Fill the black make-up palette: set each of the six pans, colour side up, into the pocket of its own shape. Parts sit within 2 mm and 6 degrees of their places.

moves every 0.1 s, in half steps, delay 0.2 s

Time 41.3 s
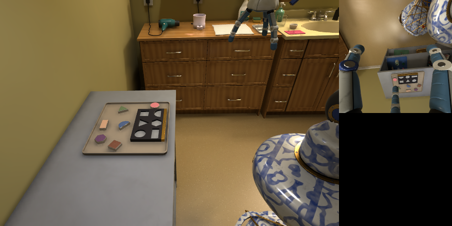C536 R572559435501600500437500422142t500418647i571541647m429541647e600490359

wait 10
B503500504
B509499514
B517497526
B526496538
B533496548
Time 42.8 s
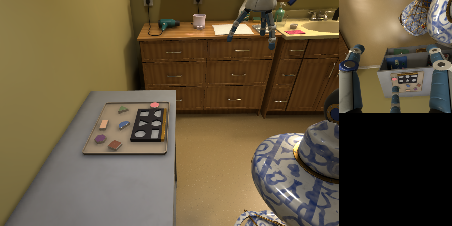C536 R569559436500600500438500421142t500418647i571541647m429541647e598490360

B537496556
B541496561
B543496563
B542496562
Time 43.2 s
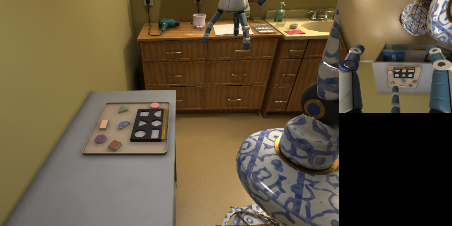C536 R546559438501600500450500413142t500418647i571541647m429541647e586490368

B539496558
B535496551
B529497542
B521497531
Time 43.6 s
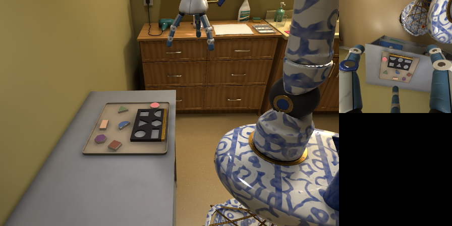C536 R515559436501600500467500405142t500418647i571541647m429541647e567490374

B512498518
hold
hold
hold
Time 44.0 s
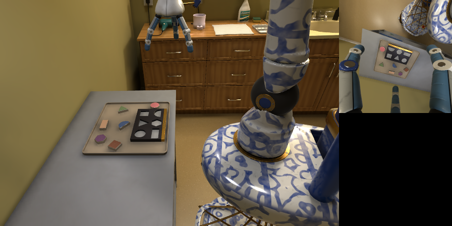C536 R500559433501600500477500403142t500418647i571541647m429541647e558490376

hold
hold
hold
R492504502500502500500t500504500i496498500m504498500
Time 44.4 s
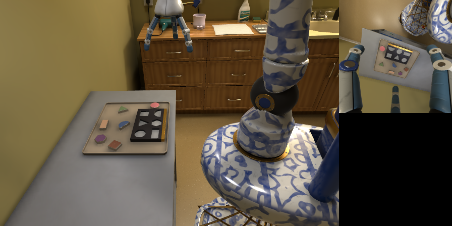C536 R500559433501600500477500403142t500418647i571541647m429541647e558490376

R484510505500504500500t500510500i492495500m508495500
R468518507500506500500t500512500i490494500m510494500
R456526510500510500500t500510500i491495500m509495500
R449536512500512500500t500507500i491495500m509495500
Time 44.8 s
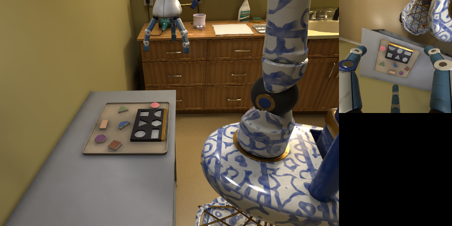C536 R497560433501600500475500403133t500425647i564537647m436537647e556491378

R449544514500510500500t500505500i491495500m509495500
R449550514500510502500t500505500i491495500m509495500
R449554512500512502500t500506500i491495500m509495500
R447558513500512502500t500507500i491495500m509495500
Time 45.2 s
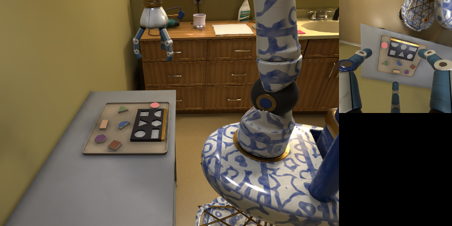C536 R486569436502600500467500406109t500435647i553531647m447531647e548493384

R447564515502512502500t500508500i491495500m509494500
R449566514502512502500t500508499i490494498m510494498
R449568512500512502500t500508499i490494494m510494494
R447570515500512502500t500508500i490494490m511494490
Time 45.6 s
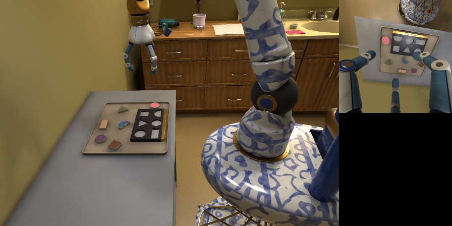C536 R474583439501600500458501409087t500444647i543525647m457524647e537497392

R449572514500512502500t500509500i489494488m511494488
R449570514502512502500t500511494i490494491m510495491
R449568514502512502500t500512489i490494495m509495495
R449568514500512502500t500512488m507496499
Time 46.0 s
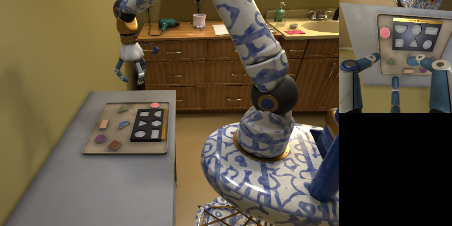C536 R462599442501600500450500413058t500455646i529517635m472516635e525505399

R449566514500512502500t500511492m504497500
R449560512502510502500t500508496i498499500
R453556512502510502500t500506499
R464550510500508502500t500505500
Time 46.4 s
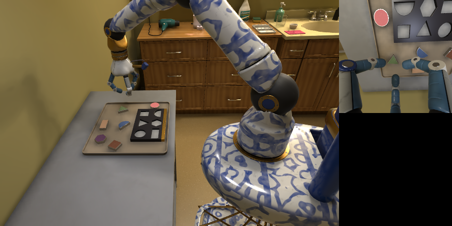C536 R451613445501600500443500418036t500470633i521512632m479512633e513516404

R478544507500504502500t500494502i498499499m503499498
R490538502t500502500i500500501m501500500
R498530500t500503499i500500501
R502520500i501500501m499501501
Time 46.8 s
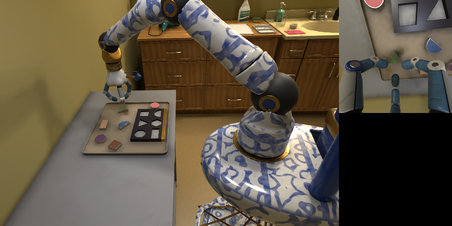C536 R444624447501600500439500421033t500472634i520511632m481511632e506526408

R502510500
R500504500
R500502500500502500500
hold
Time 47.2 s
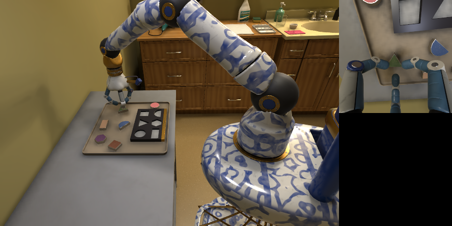C536 R444628447501600500439500421031t500477633i520511633m480512633e504528408

hold
R498510504
R496522508
R496524506
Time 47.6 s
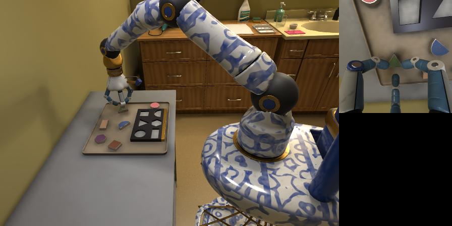C536 R444629447501600500439500421031t500477633i520511633m480512633e504529408

R500520500
R502514498
R500508500
hold
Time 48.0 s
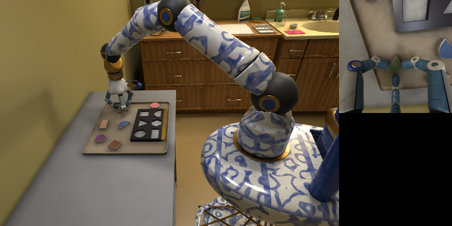C536 R443634448501600500439500421031t500477633i520511633m480512633e503532410

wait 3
Rt500502500i497499500m503498500
Rt500505500i495497500m504497500
Rm504497500
Rt500504500i495497499m505497500
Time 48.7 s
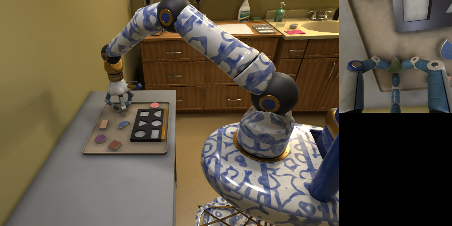C536 R443634448501600500439500421030t500477633i520511633m480512633e503532410

Rt500499500i499500499m505497500
Rt500500499i497499498m502499498
Rt500502498i495497497m504498496
Ri494497497m504498496
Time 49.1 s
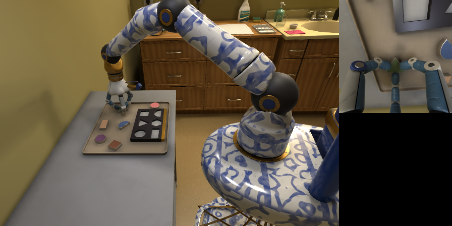C536 R443634448501600500439500421021t500481633i516509633m484509634e503532410

Rt500503498i494497497
R500494500t500504498i494496496m505497497
R500484500i493496496m506497497
R500476500m506497496
R502472498
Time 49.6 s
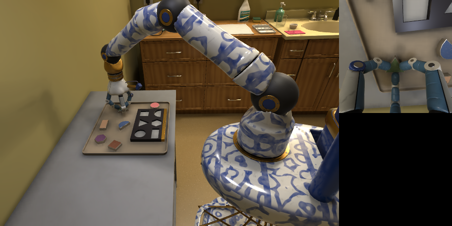C536 R443634448501600500439500421021t500480632i516509633m485508632e503532410

R510470490t500505497i492496495
R519474479500498500500
R534480460500496500500
R551484444500494498500
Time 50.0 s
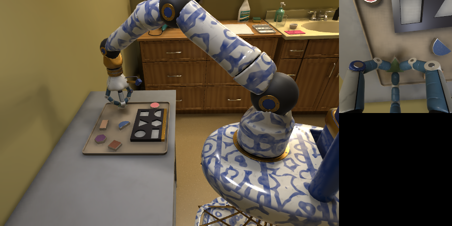C536 R444628447501600500439500421021t500480632i516509633m485508632e505528408

R561486435500492498500
R561492433500492500500
R561498433500494498500
R557502437500494498500
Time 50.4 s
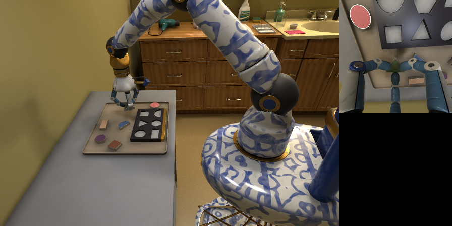C536 R454624436500600500442501418021t500481632i516509633m485508632e512516402

R542510454498494498500
R525514473
R511514487
R504510496
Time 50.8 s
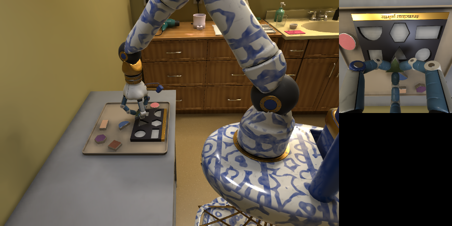C536 R466625423500600501446501416021t500481632i516509633m485508632e519507396

R500508500
R500506500
hold
R500500500
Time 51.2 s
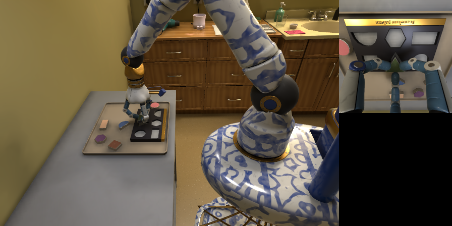C536 R468628421501600500446500416021t500481632i516509633m485508632e519508396

hold
hold
R500506500
R500512498500498500500
R500516498
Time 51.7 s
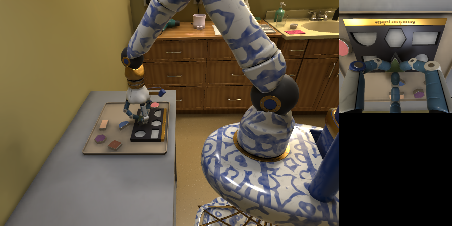C536 R468628421501600500446500416021t500481632i516509633m485508632e518508396

R500516498t500505497i492495495m507496495
R500514500t500503500i496498499m504498499
R500510500t500499503i503501504m498501504
Rt500501503i501500505m500500505
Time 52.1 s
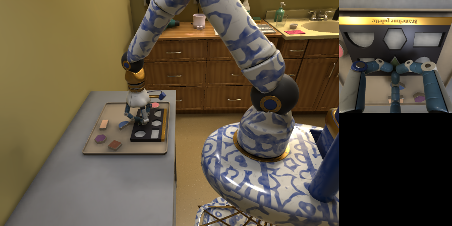C536 R468632421501600500447500415007t500485629i508505628m491505628e517510397

Rt500502503i500500504
Rt500503502i498499502m502499502
Rt500504501i496498501m503498501
R500500500t500504501m504498501
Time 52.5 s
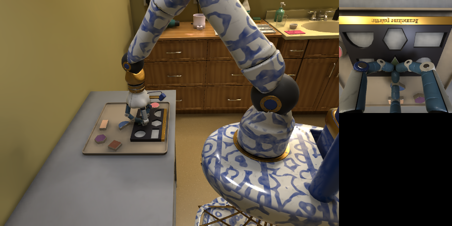C536 R468632421501600500447500415005t500488632i508505632m491505632e516510397

Rt500504500i496498500m504498500
Rt500505500
Rt500502498i496498497m503498497
Rt500504497i493496495m507496495
Rt500506495i491495493m509495493
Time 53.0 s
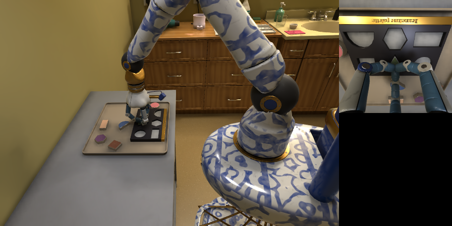C536 R467632421501600500447500415000t500492633i507503633m493504633e517510397

R500496500t500504497i493497495m507497495
R500486500t500495499i503502498m497502498
R492476500500496500500t500485499i513508499m487508499
R478474503500490500500t500483501i516510500m485509500
R452478506500480500500t500488500
R426484507500470500500t500495500
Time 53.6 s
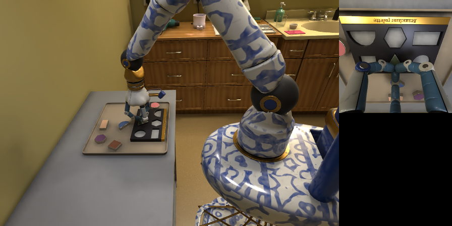C536 R467629421501600500448500415008t500486632i510505632m490505632e518509396

R408490508500462500500
R402492511500460502500
R402496511500460502500
R406502510500460502500
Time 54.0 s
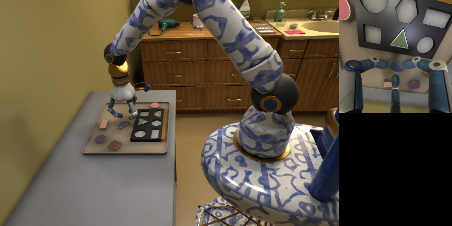C536 R452625422502600500468500405035t500474632i522513633m478512633e512514398

R424512508500468502500
R450518504500478502500
R474520503
R490518502502496504500
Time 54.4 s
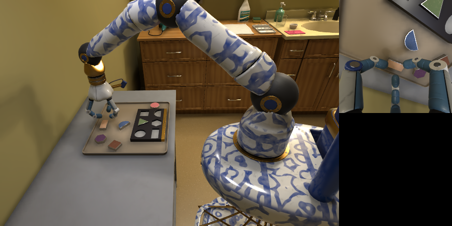C536 R432626424502600500496500400036t500474632i523513633m478513633e501528402

R498514500
R500510500
R500506500
R500502500
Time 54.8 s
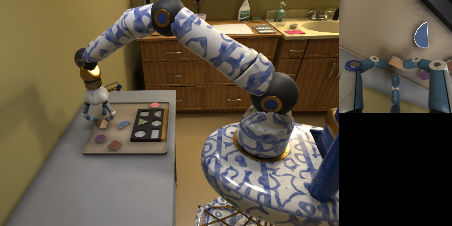C536 R428630425501600501502501400036t500474632i523513633m478513633e498532403

R502500500
hold
R500500500
hold
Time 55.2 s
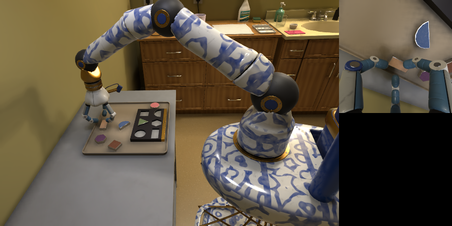C536 R429631425500600501502501400036t500474632i523513633m478513633e498533403

R500500500
R502504500
R502512500
R502516500
R502514500
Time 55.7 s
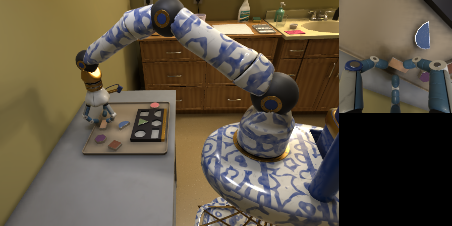C536 R429631424500600501501501400036t500474632i523513633m478513633e498533403

R500510500
R500506500
R500504500
hold
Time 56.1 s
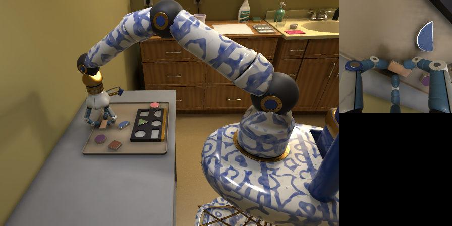C536 R429634424501600501501501400036t500474632i523513633m478513633e498534403

hold
Rt500502500i499499500m501500500
R500498500t500506500i496497500m504498500
hold
Rt500504500i495497500m504497500
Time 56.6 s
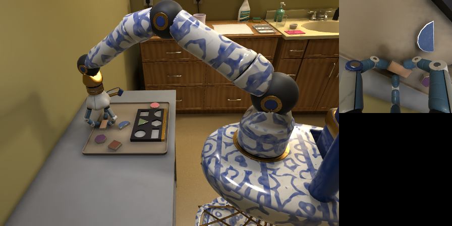C536 R429635425500600501501501400034t500475633i522513633m478513633e497534403

Rt500498500i495498500m504497500
Rt500499499i497499498m503499498
Rt500502498i494497496m506498496
Rt500504498i492497495m508497495
Rt500504498i492497495m508497495
hold
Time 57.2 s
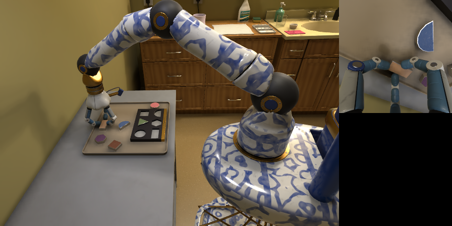C536 R429635424500600501502501400027t500479632i520510633m481510633e497534403

hold
R500494500
R500488500
R500480500
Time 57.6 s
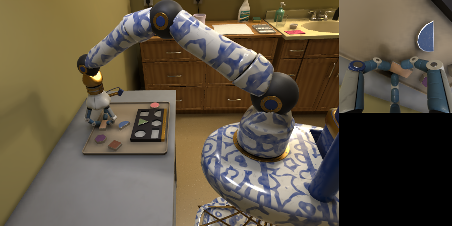C536 R429634425501600501501501400026t500480631i520509633m481509633e497534403

R500472500
R510470498
R524472493
R549478484500502498500
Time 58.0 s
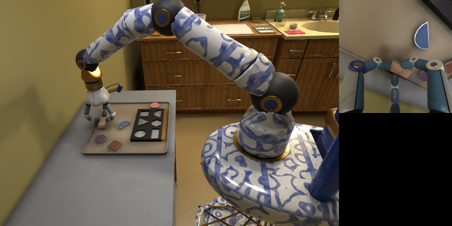C536 R429630424500600501501501400026t500480631i520509633m481509633e499532403

R577482474
R597484469498504500500i491498495
R605488467t500502499
R606492465500502498500
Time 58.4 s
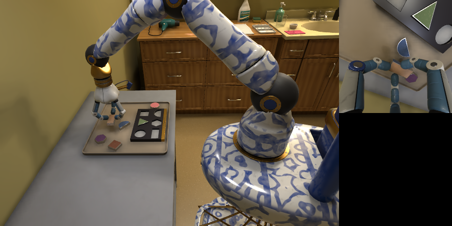C536 R442625420500600501500501400026t500480631i520509633m481509633e506521401

R604496465500502496500m509498495
R604500465500504496500
R603506467
R583510474498502498500m509499495
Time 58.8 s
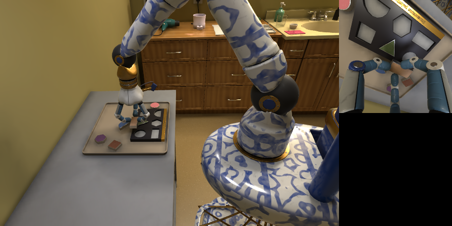C536 R465624413500600501498501400026t500481631i520509633m481509633e520507396

R553514483
R528516493
R510512498
R502508500i491499495
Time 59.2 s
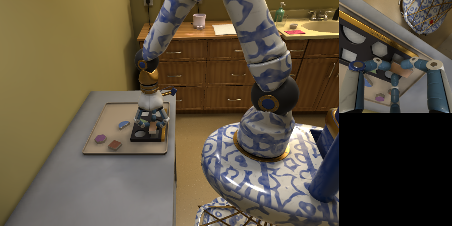C536 R481627408500600500496500400026t500481631i520509633m481509632e529501392

R500506500
hold
hold
Ri490499495
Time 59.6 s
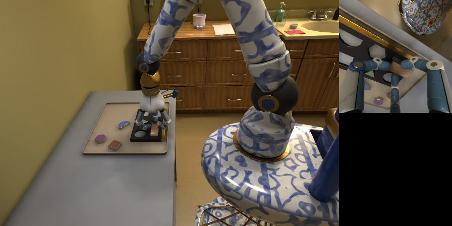C536 R482628408501600500496500400026t500481631i520509633m481509632e528501393

Rm510499495
hold
R500500500i491499496m509499496
Rt500501500
R500504500i491499495
R500510498i490499495m510499495
R500516498
R500516500
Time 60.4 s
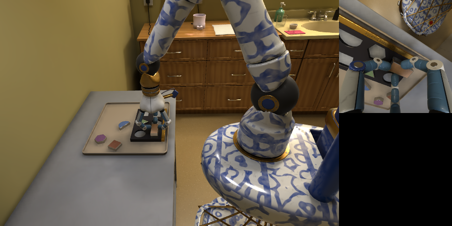C536 R482629408501600500496500400026t500481631i520510633m481510633e528501393

R500514500
R500512500
Rt500502499i492497496m508497496
R500502500
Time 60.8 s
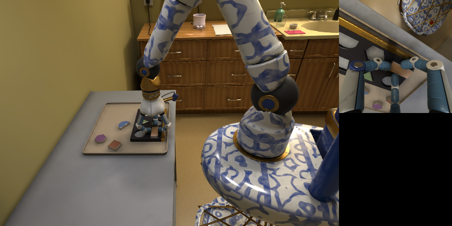C536 R482632408501600500496500400026t500481631i520510633m481510633e526503394

hold
hold
R500500500t500499500
Rt500496501i496500497m503500497
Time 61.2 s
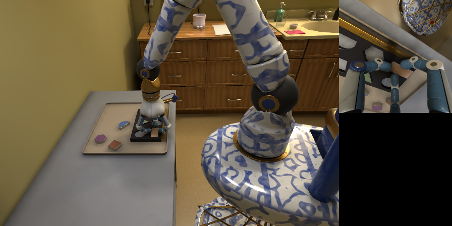C536 R481633408501600500496500400024t500483630i520509632m481509632e525503394

R500498500t500489503i503505499m496505499
R500496500t500487503i508507500m492507500
R500488500t500489502i509507501m491507501
R498480500i506504501m494504501
R488474495500504500500t500498500
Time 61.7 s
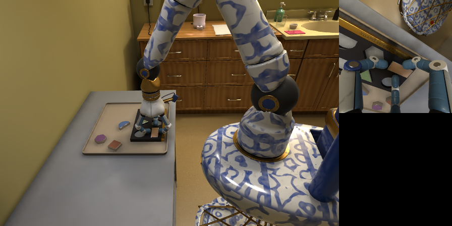C536 R481632408501600500496500400039t500472633i524513632m476513632e525503394

R471470487500510500500
R445474475500520500500e481502475
R424482464500528500500
R412490458500532500500
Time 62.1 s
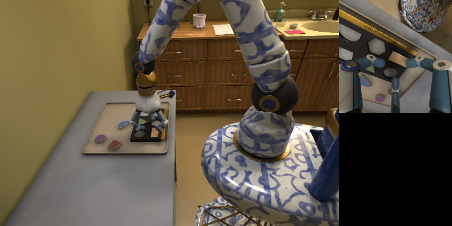C536 R477626406501600500490500400048t500468633i528516632m472516632e527502392

R408494458500534500500
R408500458500534500500
R416506462500530500500
R441514473498522502500
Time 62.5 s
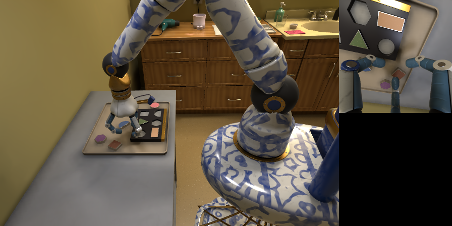C536 R457624396501600500466501406048t500468633i528516632m472516632e517506386

R463518484498514502500
R484518493500506502500
R496518498
R500512500
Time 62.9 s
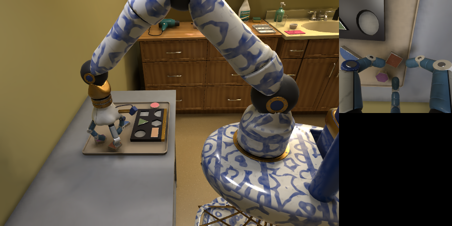C536 R445627391502600500452501412048t500468633i528516632m472516632e507513383

R500508502
R500506500
hold
hold
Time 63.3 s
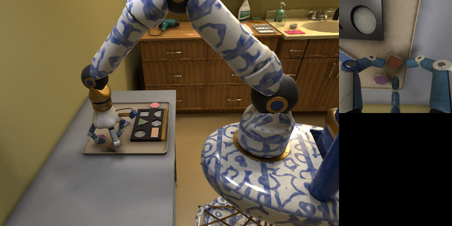C536 R445630391501600500452501412048t500468633i528516632m472516632e506515383

hold
R502508502
R502516504
R502518504
R500514502
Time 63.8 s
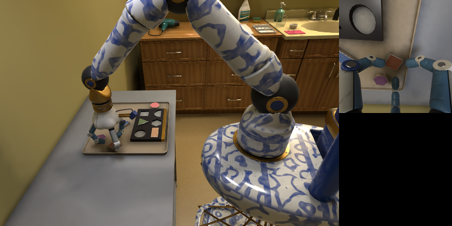C536 R445631391501600500452500412048t500468633i528516632m472516632e505515383

R500510500
hold
R502502500
hold
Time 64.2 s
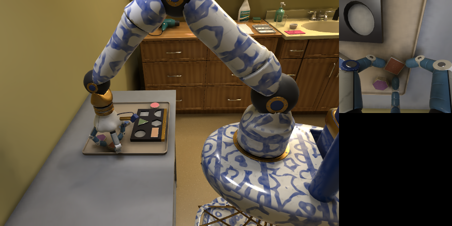C536 R445634391501600500452500412048t500468633i528516632m472516632e504517384

R500500500
hold
Rt500502500i498499500m502499500
Rt500504500i496497500m504497500
Rt500504500
Ri496498500m504498500
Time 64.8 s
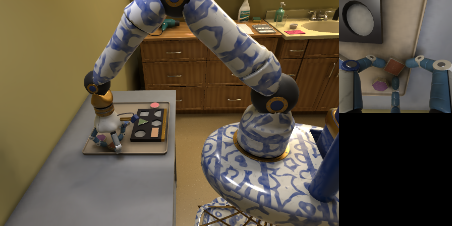C536 R445635391501600500452500412046t500469633i527516632m473516632e504517384

Rt500506500i496498500m504498500
Ri500501500m502500500
Rt500500499i498499499
Rt500502498i495497497m504497497
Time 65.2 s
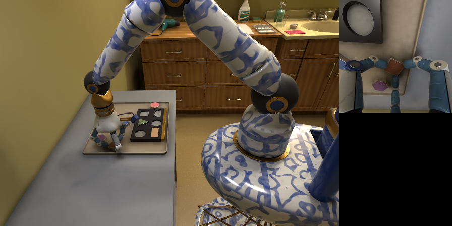C536 R445634391501600500452500412038t500473633i524514633m476514633e504517384

Rt500503498i492495496m507495496
Rt500505498i491495496m508495496
hold
R500492500
R500484500
R500476500
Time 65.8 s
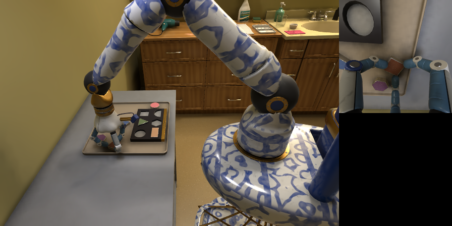C536 R445634391501600500452501412038t500474632i524514633m476513633e504517384

R500472502
R507472512500498500500
R515474527500492500500
R527478553500484500500
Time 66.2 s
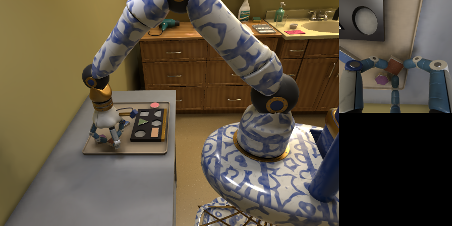C536 R446629392501600500453500412038t500473633i524513633m476513633e506514384

R538484574500478500500
R542486584500476500500
R544490588500474500500
R544494588500474500500
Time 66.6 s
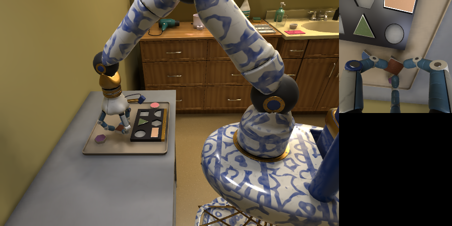C536 R452625405501600500465500406038t500473633i524513633m476513633e512511389

R546500590500474500500
R544504588502474500500
R540508580502476500500
R531512559502484500500i491496495m509496495
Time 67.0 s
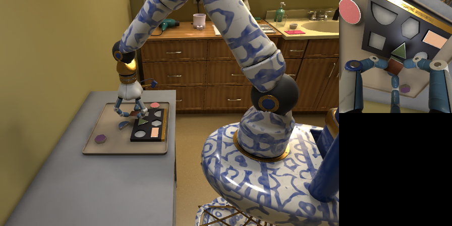C536 R462624425501600500485500401038t500473633i524513633m476513633e519509399

R520514535500490500500
R509514516
R502512504
R500506500502500500500
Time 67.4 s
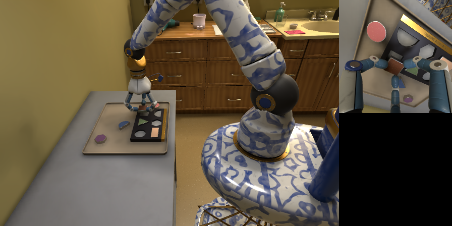C536 R468627436501600500496500400038t500473633i524513633m476513633e522511407

R500504498
hold
hold
hold
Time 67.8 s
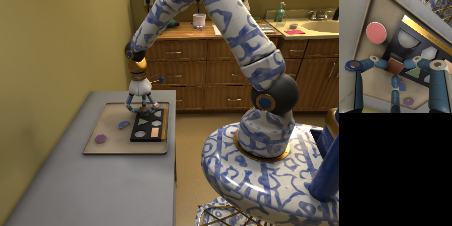C536 R468629436501600501496501400038t500473633i524513633m476513633e521512407

R502506500500498500500
R502512502
R502516502
R502516500
R500514500
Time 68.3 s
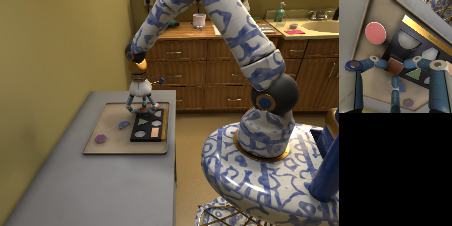C536 R469630436501600501497501400038t500473633i524513633m476513633e521512408

R500510500
hold
hold
Rt500503499i493497497m507498497
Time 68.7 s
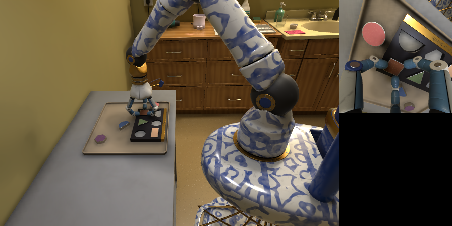C536 R469633436501600501497501400038t500474632i524514633m476513633e520514409

R500500500t500501500i498499499m503499499
Rt500499500i501500500m499500500
R500498500t500498500i501501500m499501500
R500488500t500497500i502501500m498501500
R502480502t500497500i503502500m497502500
R509474512t500497500
R517470527
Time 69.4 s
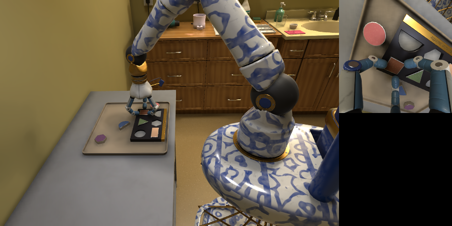C536 R469631436501600501497501400042t500471632i525515633m475514633e520513408

R533476555e523494511
R544488574e523500523
R539502562
R524512539
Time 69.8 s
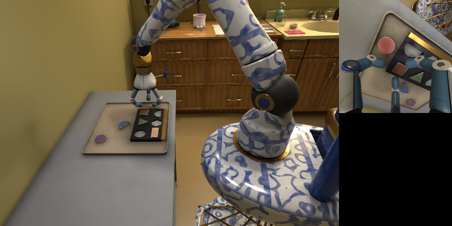C536 R474626445501600501497501400046t500469632i527516633m473515633e524511409

R509516518
R504516506
R502512500
R500508498
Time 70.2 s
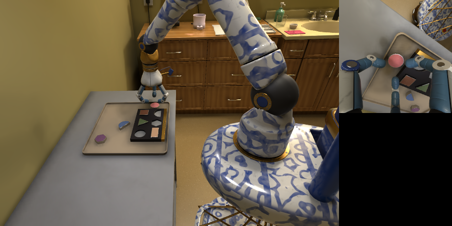C536 R479628453501600500497500400047t500469632i527516633m473516633e527513414

R500506500
R500504500
hold
hold
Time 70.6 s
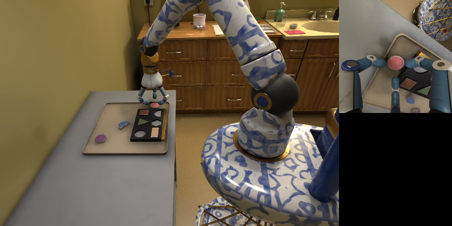C536 R479630453501600500497500400047t500469632i527516633m473516633e526514415

hold
R500506500
R500514500500502500500
R500518500
R502516500
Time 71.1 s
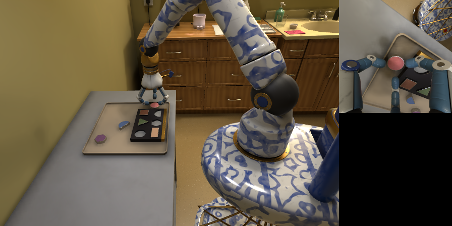C536 R479631453501600501497501400047t500469632i527516633m473516633e526514415

R502510500
R500504500
hold
hold
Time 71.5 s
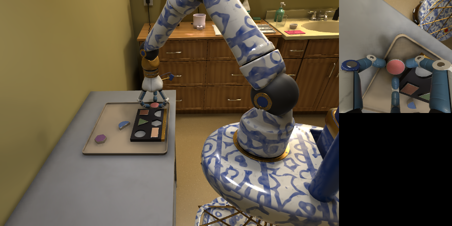C536 R479634452501600500496500400047t500469632i527516633m473516633e524515416

hold
Rt500504501i495497500m505497500
hold
Rt500503500m505497500
Rt500506500i495497500m505497500
Ri498499500m505497500
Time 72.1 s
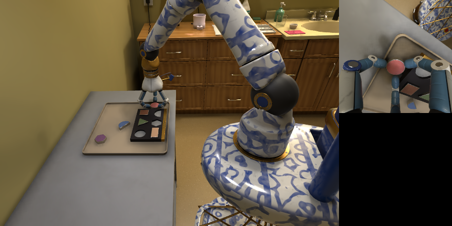C536 R479634452501600500496501400040t500472633i524514633m476514633e524516416

Rt500500499i498499499m502499499
Rt500502498i496497497m504498497
Rt500503497i495497496m505497496
R500498500i495497497
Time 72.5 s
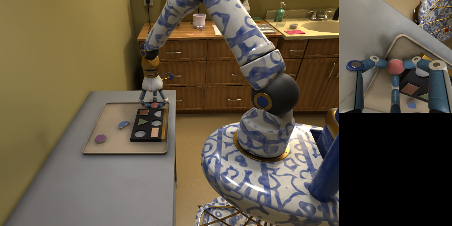C536 R479634453501600501496501400035t500474634i522513633m478512634e525515416

R500490500i494497497m506497497
R500480500t500504498i493496497
R500472500t500505497i492496496m507496496
R498470492500502500500
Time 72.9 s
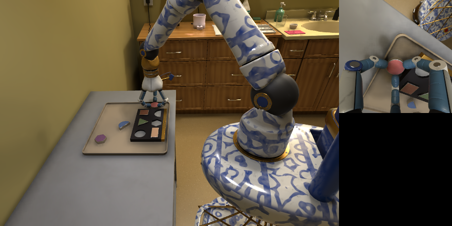C536 R479633452501600500496500400035t500473633i522513633m478512633e525515416

R495472480500506500500
R490478458500512500500
R483482433498522500500
R480486415498526498500
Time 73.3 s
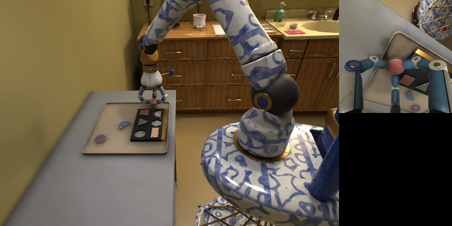C536 R478627450501600501494501400035t500474632i522513633m478512633e527512412

R478488407500528498500
R478492405500530500500
R478496405498530500500
R478502407498530498500
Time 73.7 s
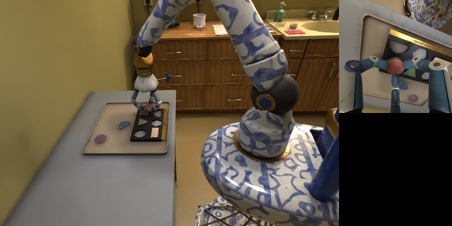C536 R474624433501600501475501403035t500474632i522513633m478512633e525506402

R478506411498528498500
R480510425498522500500
R488514451500516500500
R495516474500508500500
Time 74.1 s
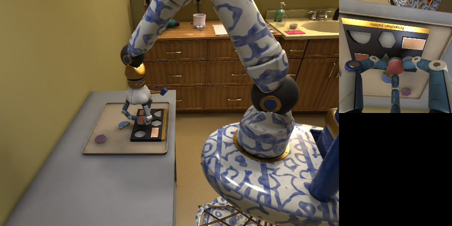C536 R469624412501600500454501411035t500474632i522513633m478512633e522504392

R498512490
R500508498498500500500
R500506500
hold
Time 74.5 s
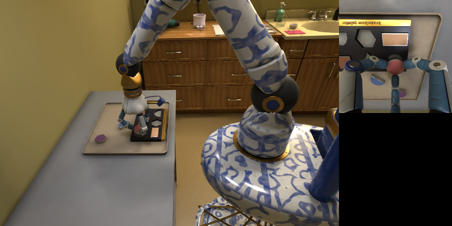C536 R467627405501600500447501415035t500474632i522513633m478512633e519505389

hold
Rt500505498m508497496
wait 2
R500508502
R498514504
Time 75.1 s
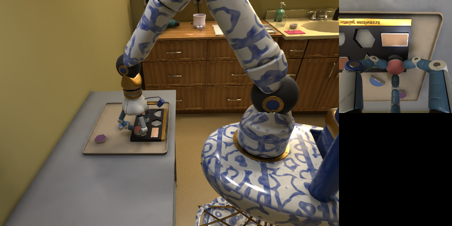C536 R467628405501600500447500415035t500474632i522513633m478512633e519506389

R498516504
R500516500
R500512500
R500510500
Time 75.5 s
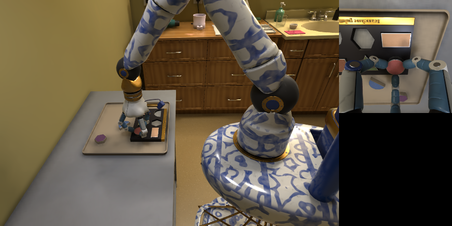C536 R467631405501600500447500415035t500474632i523513633m479512633e517507390

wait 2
Rt500503499i496498498m504498498
R500502500t500501500i499500500m501500500
R500500500t500499500i501500500m499501500
R500498500t500498500i502501500m498501500
R500490500t500497500i503502500m497501500
R498480500t500497500i503502500m496502500
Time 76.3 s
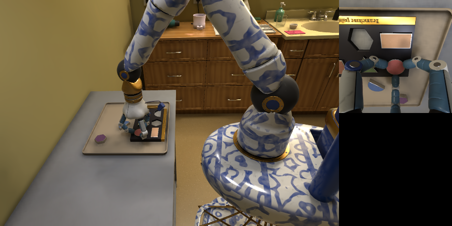C536 R467633405501600500447500415036t500474633i523513633m479512633e516508390

R488474499500502500500
R472470497500506500500
R446476495500510500500m499501500
R424484492500512500500
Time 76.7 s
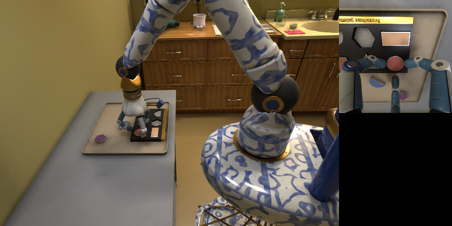C536 R466629405501600500447500415043t500470633i526515633m475514633e518506390

R411490490500514500500
R407494490500514500500
R409500490500514502500
R415506490500514502500
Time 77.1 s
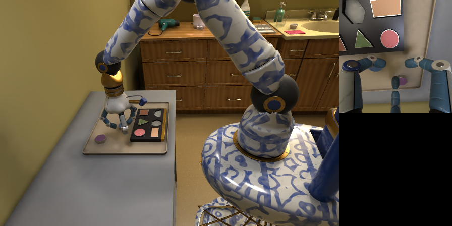C536 R450625403501600500439501421044t500470633i526515633m474515633e511511388

R440514493500510502500
R464520498500506502500
R482518499
R494516498
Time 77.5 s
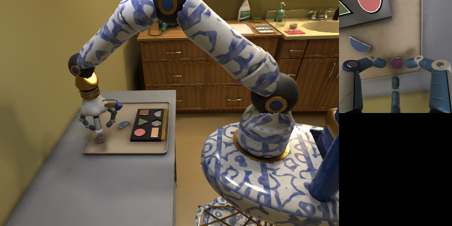C536 R433626401502600500432501427044t500470633i526515633m474515633e500522387

R500512500
R502510500
hold
R500502500
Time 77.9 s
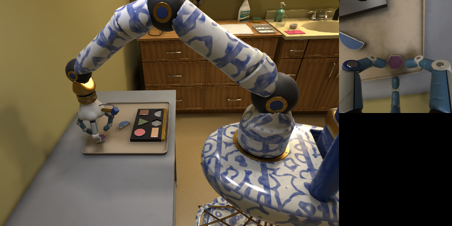C536 R430629401501600500431501428044t500470633i526515633m474515633e498525387

hold
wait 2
R502506500t500501500i499500500m501499500
R502514502500498500500
R500516502
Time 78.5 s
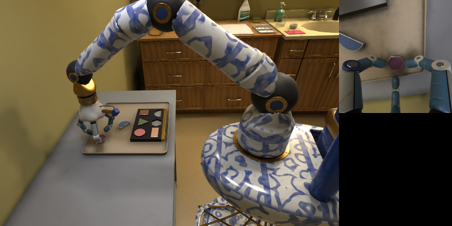C536 R430630401501600500431501428044t500470633i526515633m474515633e498525387

R500514500
R500510500
R500506500
hold
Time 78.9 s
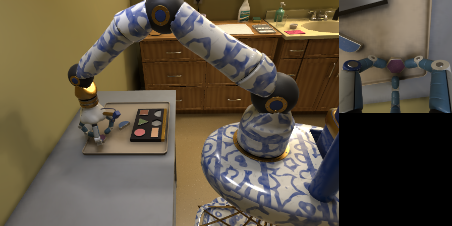C536 R430634401501600500432501427043t500471633i525515633m475514633e497527388

hold
hold
Rt500506500i496497500m504498500
hold
Ri496497500m504498500
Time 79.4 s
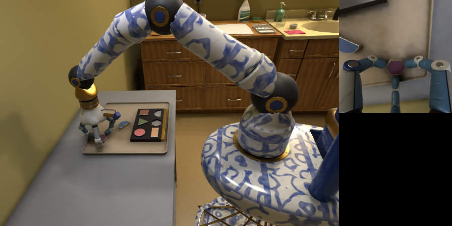C536 R430634401501600500432501427042t500471633i525515633m475514633e496527388

Rt500500501i495498500m504498500
Rt500498500i500500499m504498500
Rt500499499i499499499m501500499
Rt500502499i496498498m503498498
Rt500503498i494497497m504498497
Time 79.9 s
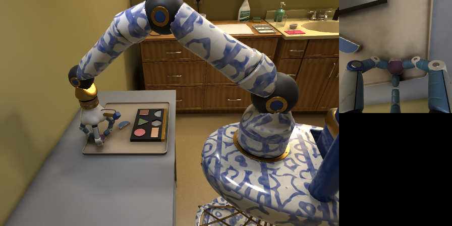C536 R430634401501600500432501427033t500475633i522512633m480512633e496527388

Ri495497498m504498498
Rt500503498i494497497m505497497
R500496500t500504498i493496497
R500490500m506497497
R500480500
R500472500
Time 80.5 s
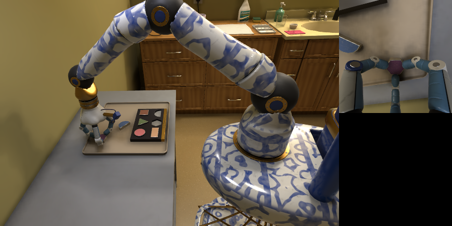C536 R430634401501600500432501427032t500475632i521512632m480511632e497527388

R508470504500504500500
R520472507500510500500t500503499i494497497m504498498
R545476516500520500500e530464493
R573482527500534498500e542452494
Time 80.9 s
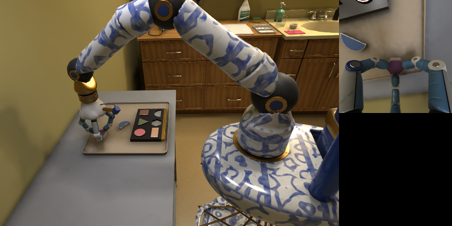C536 R432628402501600500430501429032t500475632i521512633m480511632e499524387

R592486536500544498500m505498498e550448500
R600488539500548500500t500504498i493497496m506497497
R602492537500548498500i492496496
R602496539500548498500t500505497m507496496
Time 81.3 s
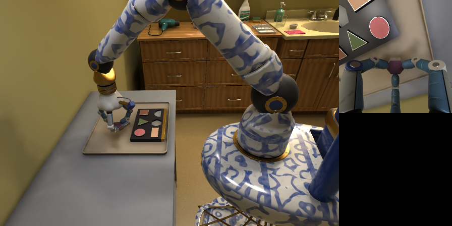C536 R449624408500600500413500451032t500475632i521512633m480511632e508514387

R600500539500548498500
R598504537500548498500
R582510530500540498500
R555514521498526498500
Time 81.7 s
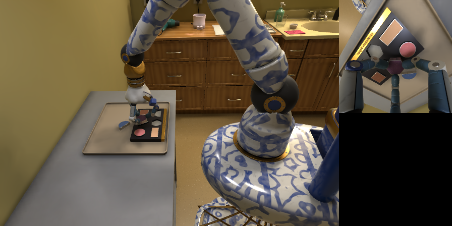C536 R471624417500600500401499486032t500475632i521512633m480511632e520505387

R529514513500514498500t500504498i493496496m506497497
R510512504t500503499i494497497m504498498
R502510500500500498500
R500506500
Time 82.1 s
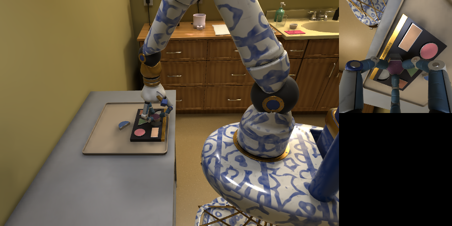C536 R482627421500600499400500504032t500475632i521512633m480511632e524502389

R500504500t500503498
hold
hold
hold
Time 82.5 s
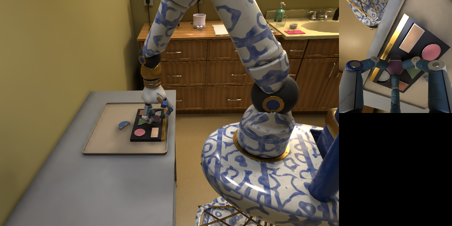C536 R482628421500600499400501504032t500475632i521512633m480511632e523503390

R500506500
R500512500
R500516500500502500500
R502516500
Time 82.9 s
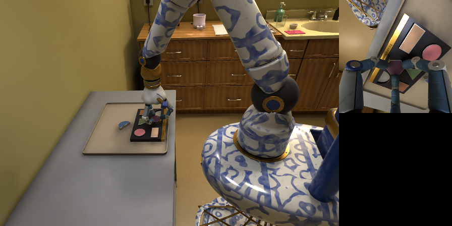C536 R482629421501600499400501504032t500475632i521512633m480511632e522504390

R502512500
R500510500
hold
hold
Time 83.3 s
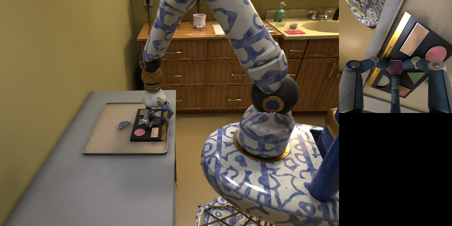C536 R482633421501600499400501504032t500475632i521512633m480511632e520505391

Rt500503499i495498498
R500500500t500501499i498499499m501499499
Rt500499500i501500500m499500500
R500496500t500498500i501501500m499501500
R500488500t500498500i502501500m498501500
R498480500t500497500i503502500m496503500
R488474501500506500500t500498500
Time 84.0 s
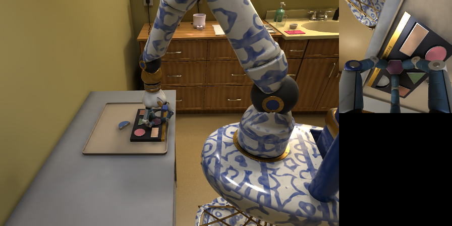C536 R482632420501600499400501504034t500473632i522512632m479511632e520505391

R474472501500516500500
R450476500500528500500i501501500
R428484501500540500500
R416492502500548500500
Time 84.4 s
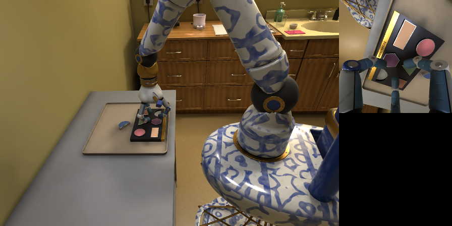C536 R477626421500600499401500513041t500471632i524514632m476514632e522504389

R414496502500550500500
R416500502500548500500
R420506504500546502500
R442512503500534502500
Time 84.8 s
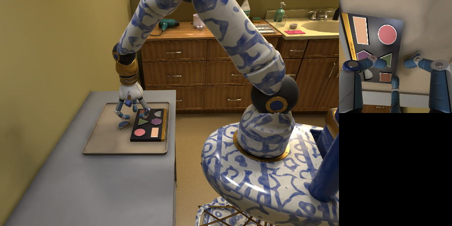C536 R459624421501600499412501548041t500471632i525514632m475514632e512510386

R466518502500520502500
R484518501500508502500
R496516500500502502500
R502512500
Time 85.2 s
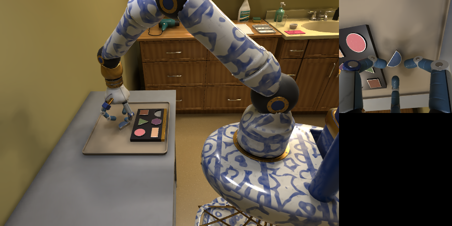C536 R448627421500600499425501566041t500471632i525514632m475514632e503518385

R500508500
R500506500
hold
hold
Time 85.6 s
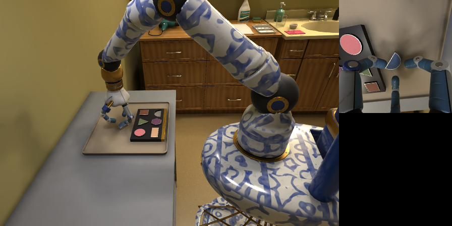C536 R448630421500600499425501566041t500471632i525514632m475514632e502519386

hold
R500508500t500501500i499500500
R500516502t500504499i496498498m503498499
R500518502t500503500i498499500m501499500
R502516500t500501500i499499500m501499500
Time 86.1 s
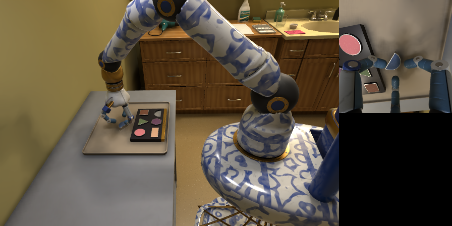C536 R448631421500600499425500566041t500471632i525514632m475514632e502519386

R502512500t500502500i497498499m504498499
R500506500t500499500i499500500m501500500
Rt500502499i497498499m503499499
Rt500500501i501501501m499501501
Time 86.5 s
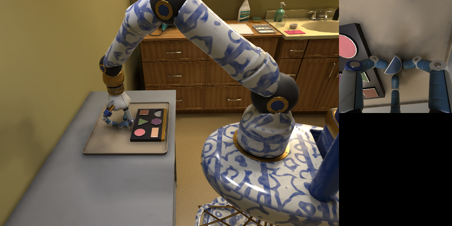C536 R448634421500600499425501566036t500474632i522513632m477513632e501521387

Rt500500501
hold
Rt500503500i498499501m502499501
Rt500505500i496498500m504498500
Rt500505500i496497500
Rt500504500i496497500m504497500
Rt500498500i500499500m501499500
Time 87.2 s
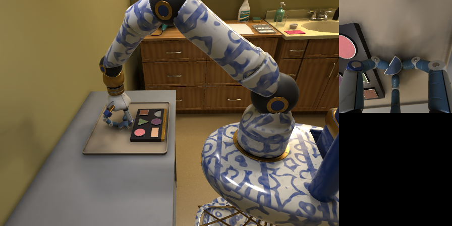C536 R448635421500600499425500566031t500477632i520512633m480512633e500521387

Rt500500499i497498498m502498499
Rt500503497i494496496m505497496
Rt500506497i492496495m507496495
Ri493496496
R500492500t500503499i496497497m504497498
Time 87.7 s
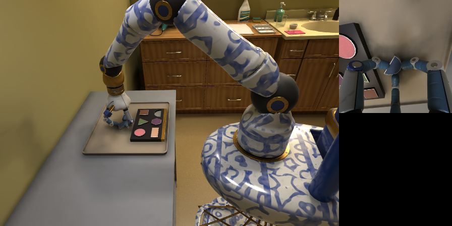C536 R448635421500600499425500566028t500478632i519511633m482511632e500521387

R500484500
R500476500m503496498
R502472502
R512472505500494500500
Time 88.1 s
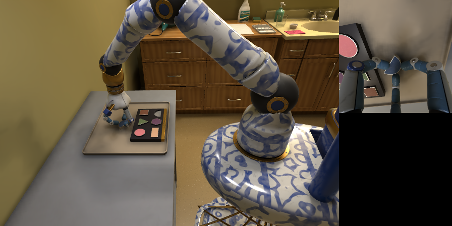C536 R448633421500600499425500566027t500478633i518511632m483511632e501520386

R525474511500484500500
R549480522500470500500
R572484533500458500500
R584488536500452500500t500505497i497495497m504496497
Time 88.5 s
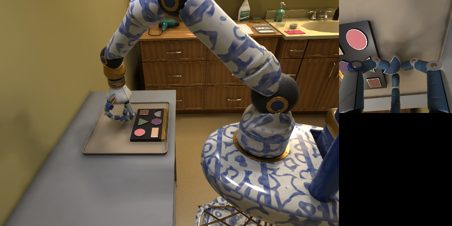C536 R451627423500600499421500562027t500477633i517511632m482511632e505516387

R586492538500450498500i496495497
R584498536500452498500t500506497m505495497
R578504534500456498500m504495497e535482518
R557510525502466500500i496495497
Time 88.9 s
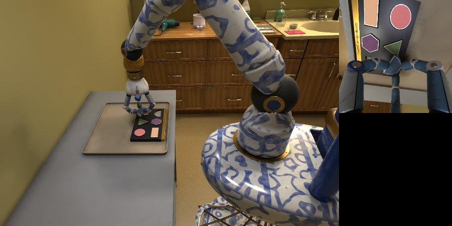C536 R468624431500600499405500530027t500477633i518511632m483511632e516509392

R535514516502480500500t500506496
R516514507500490498500
R506510502t500505497i497495498m503496498
R500506500t500504497i498496498m502496498
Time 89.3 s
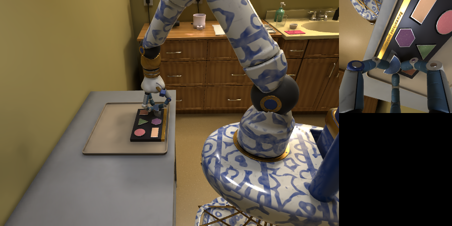C536 R481627436500600500400500505026t500477633i518511632m483510632e522506396

R500504500
Rt500505497i499497499
R500502500m501497499
hold
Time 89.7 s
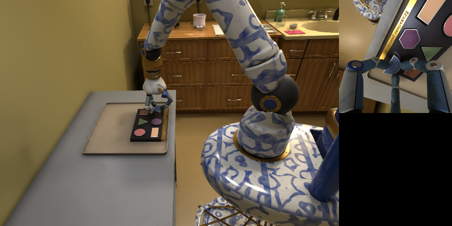C536 R482628437500600499400500503027t500477633i518510632m483510632e521507397

hold
hold
R500504498
R498512498500502500500
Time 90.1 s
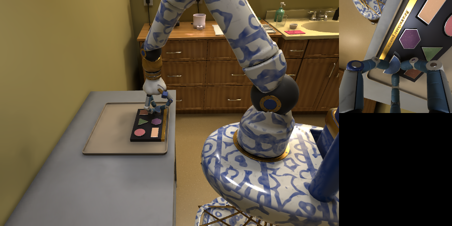C536 R482629437500600499400501503027t500477633i518510632m482510632e521507397

R498516498
R500516498
R500512500
R500510500
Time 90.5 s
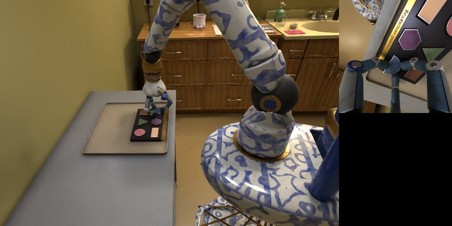C536 R482631436501600499400501504027t500477633i518510632m482510632e519508398

hold
hold
Rt500504498
R500500500t500501499i499499499m501499499
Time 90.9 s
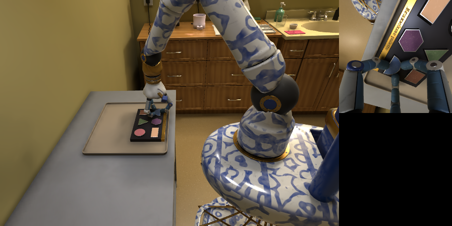C536 R482633436501600499400501504027t500477632i518510632m482510632e519509399

R500498500t500499500i501500500m499500500
R500496500t500498500i501501500m499501500
R500490500t500498500i502501500m498501500
R502478498t500494500i506504500m494504500
R506454496t500491503i510506503m490506503
R510430494t500489507i514508509m486508509
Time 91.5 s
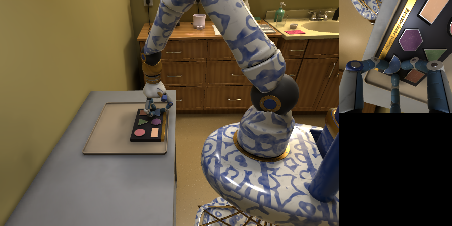C536 R482632436500600499400501504030t500476632i519511632m481511632e519509398

R517420487t500489510i512507510m488507510
R525420483
R531420479i503502503m497502503
R535424476t500498502
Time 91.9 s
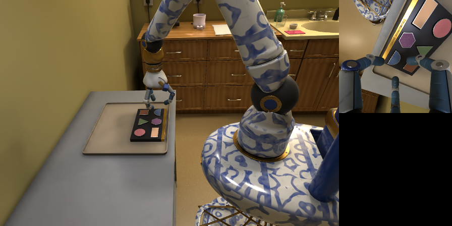C536 R484618435500600500400500504059t500463639i533519640m467519640e527502392

R527444481t500499500
R517468487
R508486494t500499500
hold
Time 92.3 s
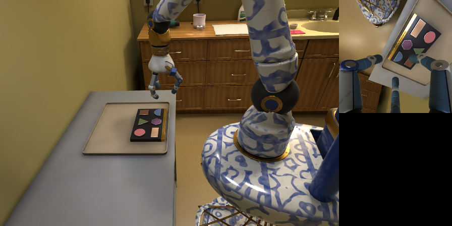C536 R491602430500600500400500505067t500459643i536521643m464521643e541494385

hold
hold
hold
hold
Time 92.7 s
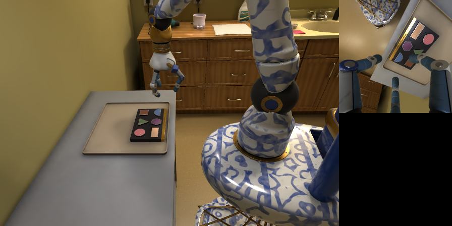C536 R492601429500600499400500505067t500459643i536521643m464521643e542494384

hold
hold
hold
hold
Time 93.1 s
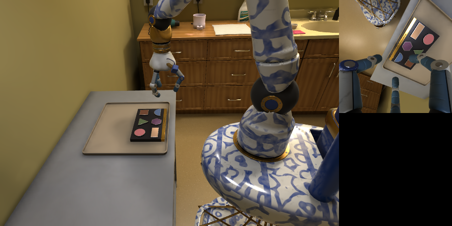C536 R492601429500600499400500505067t500459643i536521643m464521643e542494384

hold
hold
hold
hold
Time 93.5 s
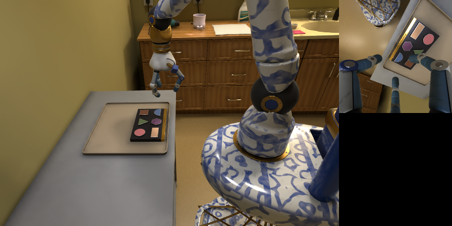C536 R492601429500600499400500505067t500459643i536521643m464521643e542494384

done
